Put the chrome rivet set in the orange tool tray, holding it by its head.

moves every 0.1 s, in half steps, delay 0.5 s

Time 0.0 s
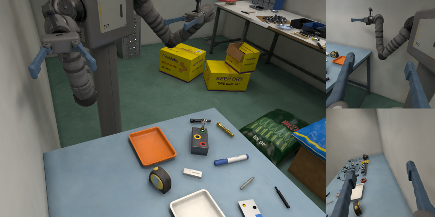C537 R445575379535507406406501465124e425651463 L519595542428507431432511572124e522648629

hold
R512506508502498501500e486504498
R530518518503494503500e462510494
R557534533508488507500e447516496
R578548544512484510500e466516508
R594558553513480512500e498516525
R605562559515480513500
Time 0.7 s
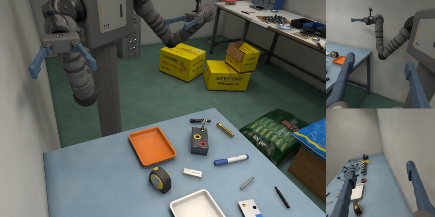C537 R445576379535507407406501465124e425651463 L519595542428507431432511572124e522648629

R608564562515478513500
R608566562515478513500e535512543
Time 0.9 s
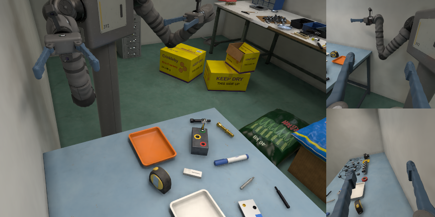C537 R449578381537509408407500463124e420653462 L519595542428507431432511572124e522648629

R608566562515476513500e534510544
R609566560515478513500
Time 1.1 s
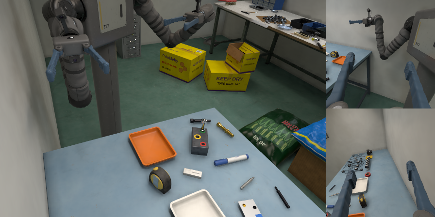C537 R456582386541514410409499458124e419654464 L519595542428507431432511572124e522648629

R609566560515478513500
R608568557517478514485
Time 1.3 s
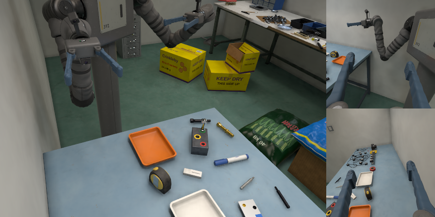C537 R468589392547520414413497452124e422655467 L519595542428507431432511572124e522648628

R608568557517476512500e533502536
R610568558517476512469e533500534
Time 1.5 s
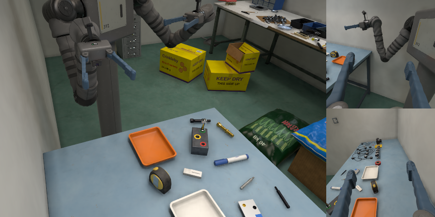C537 R477595397551526418416496446124e424656471 L519595542428507431432511572124e522648628

R610568556515478511500e532498531
R608568555515478513483e530496524
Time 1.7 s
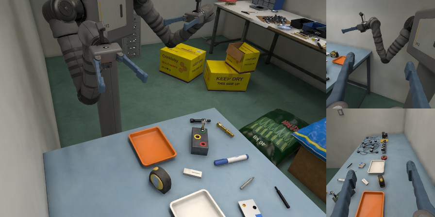C537 R486600402555531423420495441124e427657475 L519595542428507431432511572124e522648628

R609568552515478513500e529494520
R608570549515478513483e529490514
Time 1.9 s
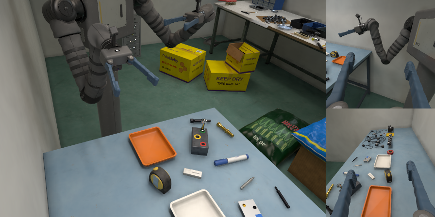C537 R493605406558536427423495437117e429657477 L519595542428507431432511572124e522648628

R609572547515478513500e529488509
R610574543515478513500e528486503
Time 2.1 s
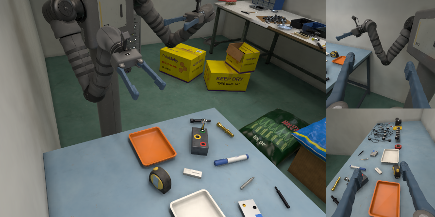C537 R504612412562542434428496431088e432657480 L519595542428507431432511572124e522648628

R606572536515478511500e528484496
R600570528513478511500e526482490
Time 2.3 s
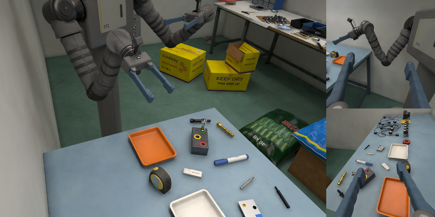C537 R514618416564548439433496426072e434656482 L519595542428507431432511572124e522648628

R583560516512482508500
R562548503508486507500
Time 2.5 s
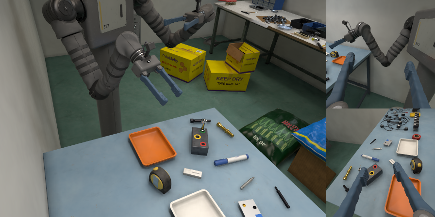C537 R521622419565551444436496423062e437656483 L519595542428507431432511572124e522648628

R537532497507492504500
R518516495
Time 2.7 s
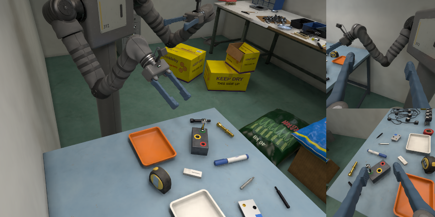C537 R530628422566556450441497419062e439654483 L519595542428507431432511572124e522648628

hold
hold
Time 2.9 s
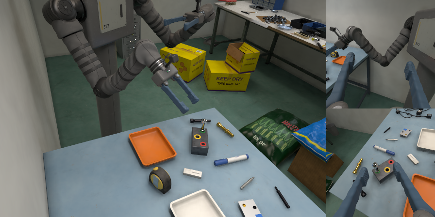C537 R539635424567561457447499415062e441653482 L519595542428507431432511572124e522648629

hold
R506504495
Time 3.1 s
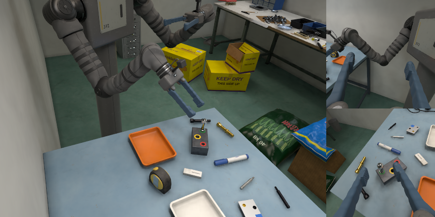C537 R542637424567562460449500414062e442651480 L519595542428507431432511572124e522648629

R514510490498500499490
R524522483
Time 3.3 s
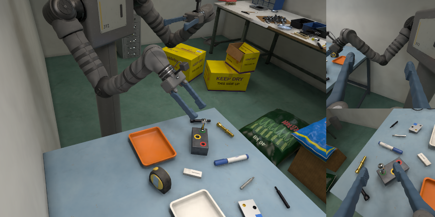C537 R543638424567563460449500414062e443651480 L519595542428507431432511572124e522648629

R535530476498498499479
R538534474
R534532477500500500472
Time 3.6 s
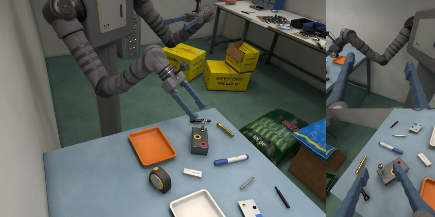C537 R543638424567563460449500414062e443651480 L519595542428507431432511572124e522648629

R526524485e506494494
R518516489e505496497
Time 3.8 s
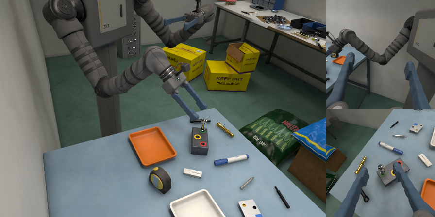C537 R545640422567562460449500414062e443651479 L519595542428507431432511572124e522648629

Re502498501
hold
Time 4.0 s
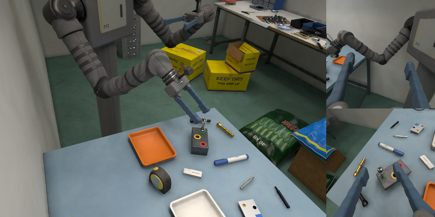C537 R548642420567562460450499414046e443650476 L519595542428507431432511572124e522648628

hold
R500500500500500500466
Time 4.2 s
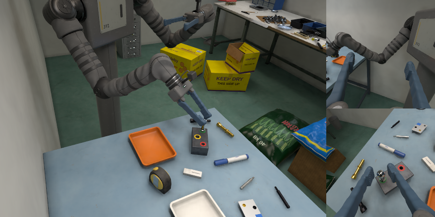C537 R551645418567562460449499414034e443649475 L519595542428507431432511572124e522648629

hold
hold
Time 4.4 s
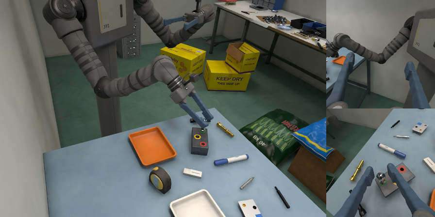C537 R552646418567562460449500414034e444648475 L519595542428507431432511572124e522648628

R500502500
hold
hold
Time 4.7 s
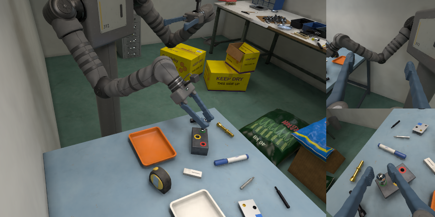C537 R552646418567562460449500414034e444648475 L519595542428507431432511572124e522648629

hold
hold
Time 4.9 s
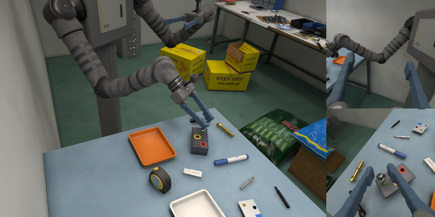C537 R552646418567562460449500414016e444648475 L519595542428507431432511572124e522648629

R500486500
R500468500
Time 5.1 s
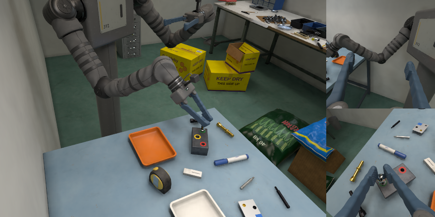C537 R552646418567562460449499414014e444648475 L519595542428507431432511572124e522648629

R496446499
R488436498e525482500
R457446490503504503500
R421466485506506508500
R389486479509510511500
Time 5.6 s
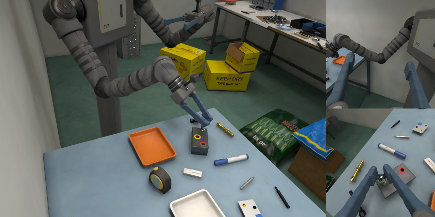C537 R552643418567562460449500414015e444648475 L519595542428507431432511572124e522648629

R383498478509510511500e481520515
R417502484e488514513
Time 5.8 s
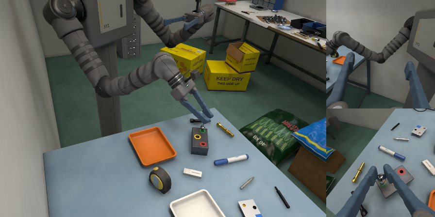C537 R551638417567562460449500414016e446646475 L519595542428507431432511572124e522648629

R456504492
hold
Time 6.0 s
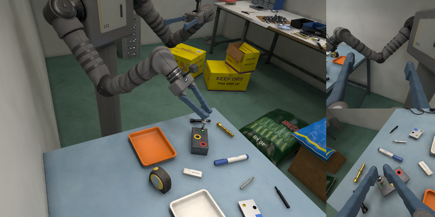C537 R546635417566564460448500415000e447646475 L520595542428507431432511572124e522648629

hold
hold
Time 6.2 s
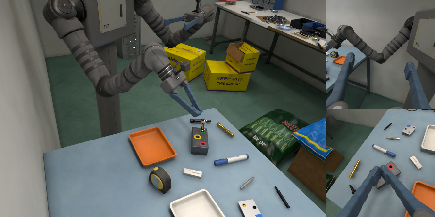C537 R536635415563567460446501416000e445648476 L519595542428507431432511572124e522648628

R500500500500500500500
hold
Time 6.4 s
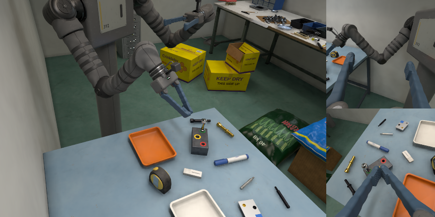C537 R530635414561568460445501417000e444649477 L519595542428507431432511572124e522648629

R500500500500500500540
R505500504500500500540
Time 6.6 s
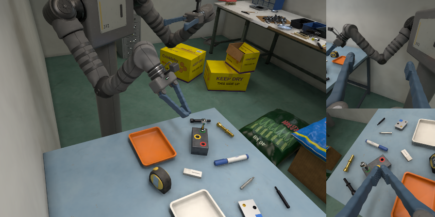C537 R530635414561568460444501417000e444649477 L519595542428507431432511572124e522648629

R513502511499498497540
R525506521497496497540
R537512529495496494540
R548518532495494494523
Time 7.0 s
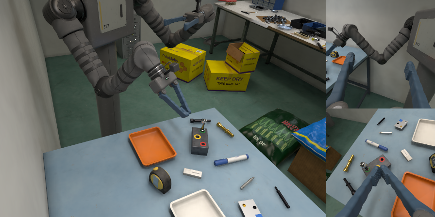C537 R530635414561568460444501417000e444649477 L519595542428507431432511572124e522648628

R557524531495494494500
R560530521495494494494e497504503
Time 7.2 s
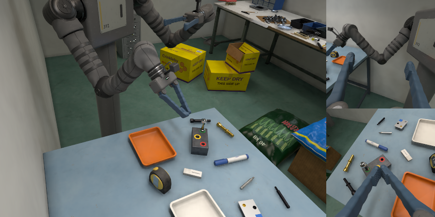C537 R531635414561568460445501417015e444649477 L519595542428507431432511572124e522648629

R560534509495494494481
R554538496497496495500
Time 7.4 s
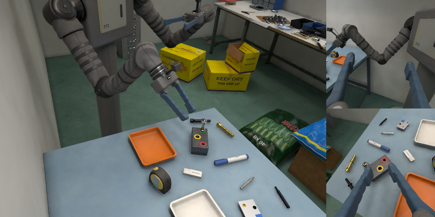C537 R534636417563567460446501416054e443650478 L519595542428507431432511572124e522648629

R546536487497498495473
R534530486
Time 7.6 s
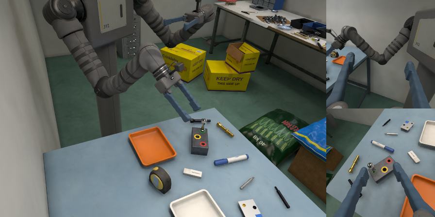C537 R540638420565565460447500415062e443650478 L519595542428507431432511572124e522648629

R525522489
R515512492
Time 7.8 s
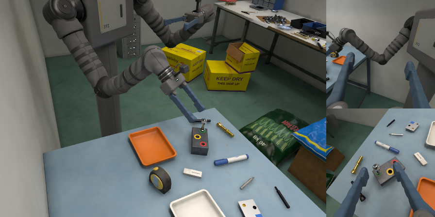C537 R544640421566564460448500414061e443650478 L519595542428507431432511572124e522648629

hold
hold
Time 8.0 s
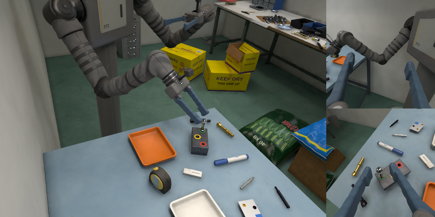C537 R548644420567563460449500414034e443650477 L519595542428507431432511572124e522648629

R501500498500500500466
hold
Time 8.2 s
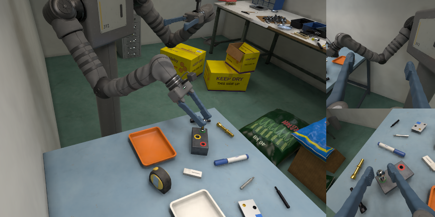C537 R550646419567562460449500414034e443649476 L519595542428507431432511572124e522648629

hold
hold
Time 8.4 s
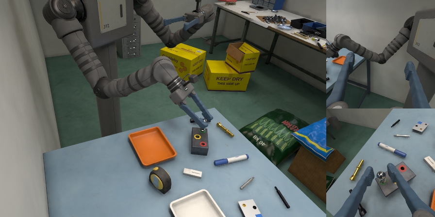C537 R551647418568562460449500414034e443649475 L519595542428507431432511572124e522648629

hold
hold
hold
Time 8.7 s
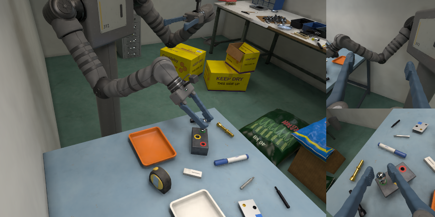C537 R551647418568562460449500414034e443649475 L519595542428507431432511572124e522648629

hold
R500488500
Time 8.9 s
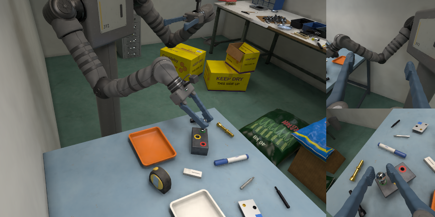C537 R551647418568562460449500414015e443649475 L519595542428507431432511572124e522648629

R500474500
R502458501e523486501
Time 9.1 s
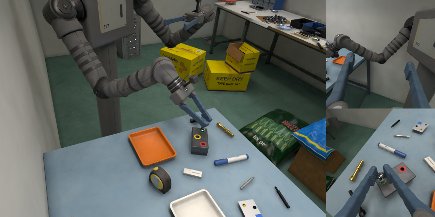C537 R551647418568562460449500414013e443649475 L519595542428507431432511572124e522648629

R500452500e527482502
R490448499501500503500
R476450497501502503500
R442462490505504506500
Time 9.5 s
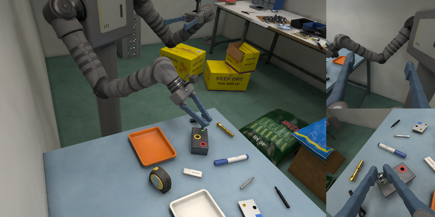C537 R551646418568562460449500414013e443648475 L519595542428507431432511572124e522648629

R409480483506508508500
R383494479509510511500e482520515
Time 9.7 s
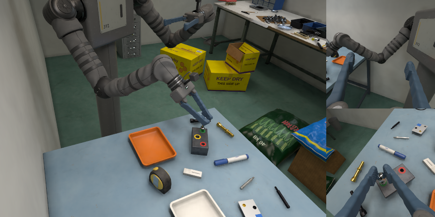C537 R551642418568562460449500414013e445647475 L519595542428507431432511572124e522648629

R371504476508510513500e481522519
R369510475510512516500e484520522
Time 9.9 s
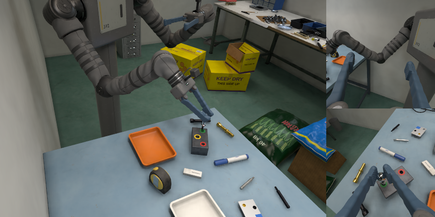C537 R550637418567563460449500414013e447646475 L519595542428507431432511572124e522648629

R367516475510512516500e485518520
R367520476510512516500e485518520
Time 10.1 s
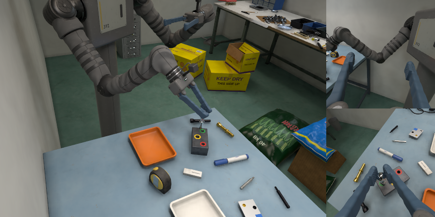C537 R544634417565564460448501415013e446646475 L520595542428507431432511572124e522648629

R369526477510512514500e485516520
R377530478508510513500e486516519
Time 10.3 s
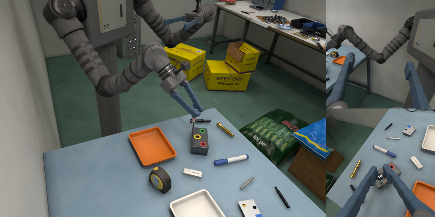C537 R536634415563566460446501416013e444649477 L519595542428507431432511572124e522648629

R387534479508510513500e486514519
R411534484506508513500
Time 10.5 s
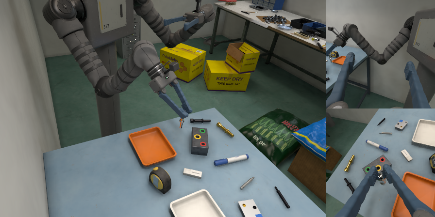C537 R522635413558570460442501418013e443650479 L519595542428507431432511572124e522648629

R436530490
R464520495503504505500
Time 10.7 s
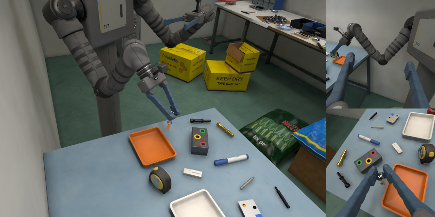C537 R514637411555573460440501420013e441652480 L519595542428507431432511572124e522648629

hold
hold
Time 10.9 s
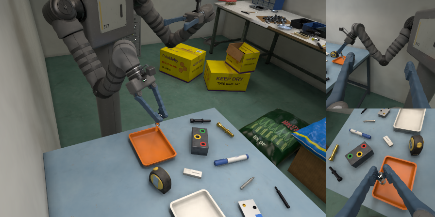C537 R501640409551576460438501422013e440653482 L519595542428507431432511572124e522648629

hold
hold
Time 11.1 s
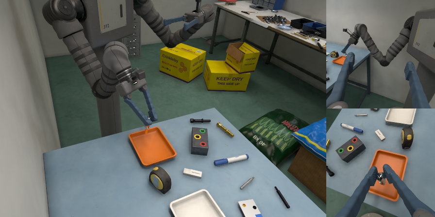C537 R496642408549578460436500423013e438654483 L519595542428507431432511572124e522648629

R503514499
R503530497
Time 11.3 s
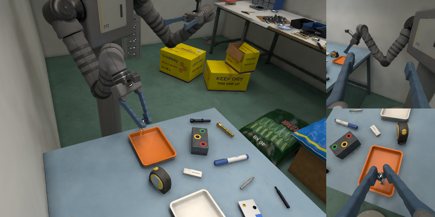C537 R493643408547579460436500424013e438655483 L519595542428507431432511572124e522648629

R509540490
R516538484500500500500
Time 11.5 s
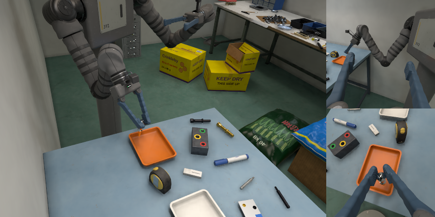C537 R493644408547579460435500424013e438655483 L519595542428507431432511572124e522648629

R526532479
R532528472
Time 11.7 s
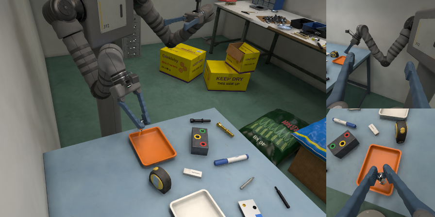C537 R493644408547579460435500424013e437655483 L519595542428507431432511572124e522648628

R540534467e491494476
R543546463
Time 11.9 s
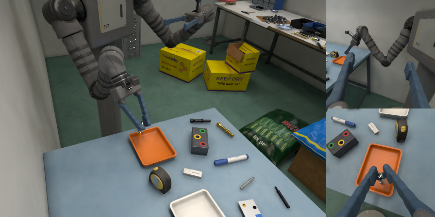C537 R494648407547579460435500424013e434657482 L519595542428507431432511572124e522648629

R540556467
R534560471
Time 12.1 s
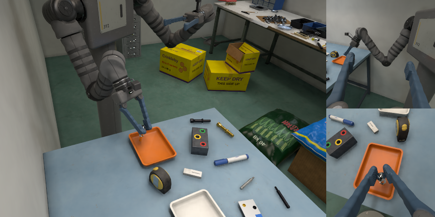C537 R495650405547579460435500424013e432657481 L519595542428507431432511572124e522648629

R523554480
R514542488
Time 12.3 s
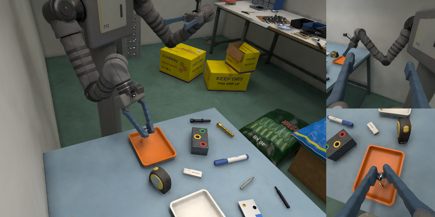C537 R499654402546579461435500424013e431657478 L519595542428507431432511572124e522648629

R506524495
hold
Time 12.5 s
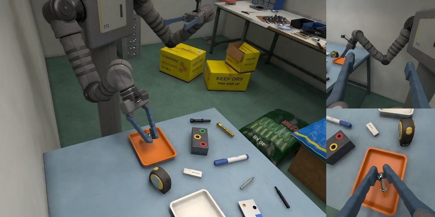C537 R502657400546579461435500424012e430656476 L519595542428507431432511572124e522648629

hold
hold
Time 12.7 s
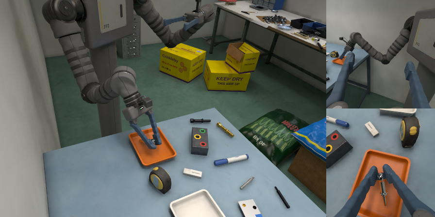C537 R505663397546579460435500424012e428656475 L519595542428507431432511572124e522648629

hold
R500500500500500500514
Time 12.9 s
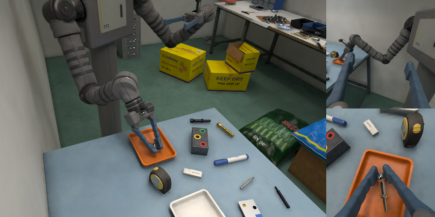C537 R505665397547579460435500424012e426657475 L519595542428507431432511572124e522648629

hold
hold
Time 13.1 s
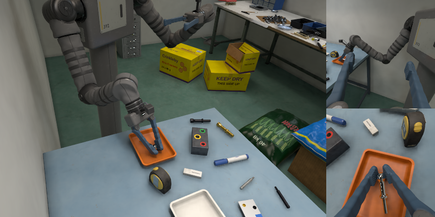C537 R505665397547579460435500424012e426657475 L519595542428507431432511572124e522648629

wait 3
R498492499500500500505
R497476503
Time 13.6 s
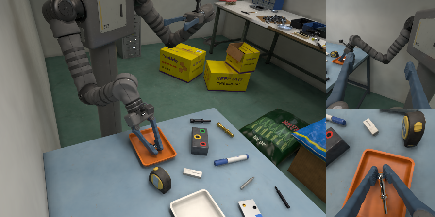C537 R505665397547579460435500424012e426657475 L519595542428507431432511572124e522648629

R491448508500500500509e530490503
R483418514e548484507
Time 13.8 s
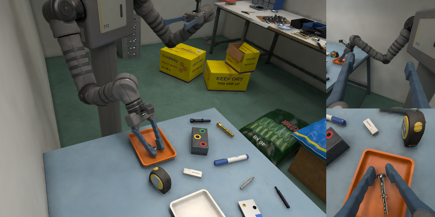C537 R505665397547579460435500424026e426657475 L519595542428507431432511572124e522648629

R474396521500500500540e564476510
R469386526500500500540e574468511
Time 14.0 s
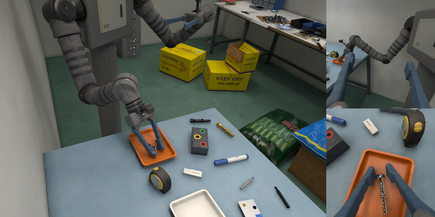C537 R505665397547579460435500424030e426657475 L519595542428507431432511572124e522648629

R468396528502500501540
R474416523501500503540
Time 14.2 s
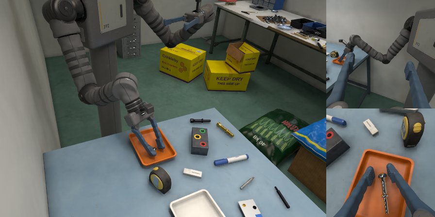C537 R505662397547579460435500424040e427656475 L519595542428507431432511572124e522648629

R481446515501502503529
R489472507
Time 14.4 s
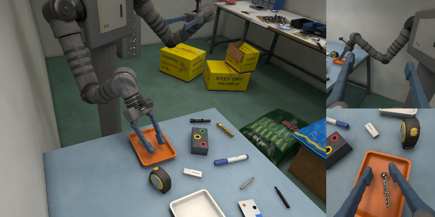C537 R503653399547579460435500424056e432655476 L519595542428507431432511572124e522648629

hold
hold
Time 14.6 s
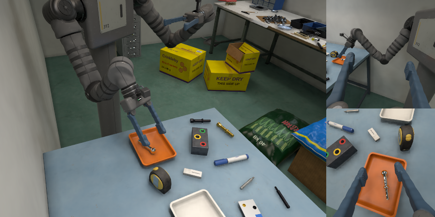C537 R501646401548578460435500424086e438652477 L519595542428507431432511572124e522648629

hold
hold
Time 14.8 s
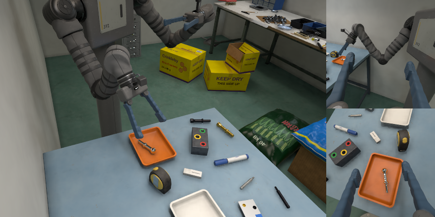C537 R498639403547579460435500424123e443650478 L519595542428507431432511572124e522648629

hold
hold
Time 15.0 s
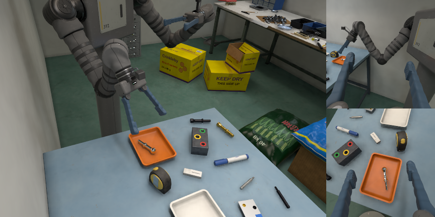C537 R498637403547579460435500424124e444649478 L519595542428507431432511572124e522648629

hold
hold
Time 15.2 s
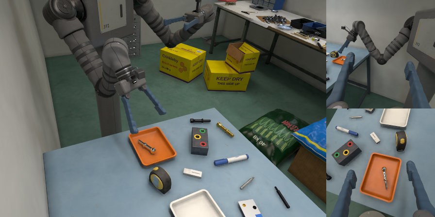C537 R498637403546579460435500424124e445649478 L519595542428507431432511572124e522648629

hold
hold
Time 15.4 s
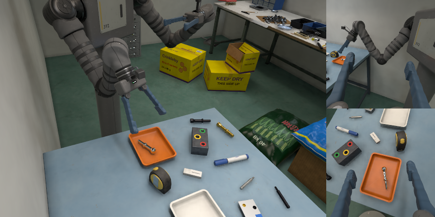C537 R498637403546579460435500424124e445649478 L519595542428507431432511572124e522648629

hold
hold
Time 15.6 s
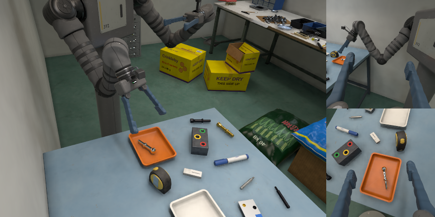C537 R498637403546579460435500424124e445649478 L519595542428507431432511572124e522648629

hold
hold
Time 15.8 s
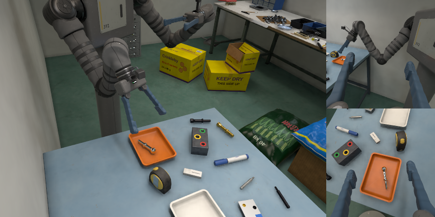C537 R498637403546579460435500424124e445649478 L519595542428507431432511572124e522648629

done
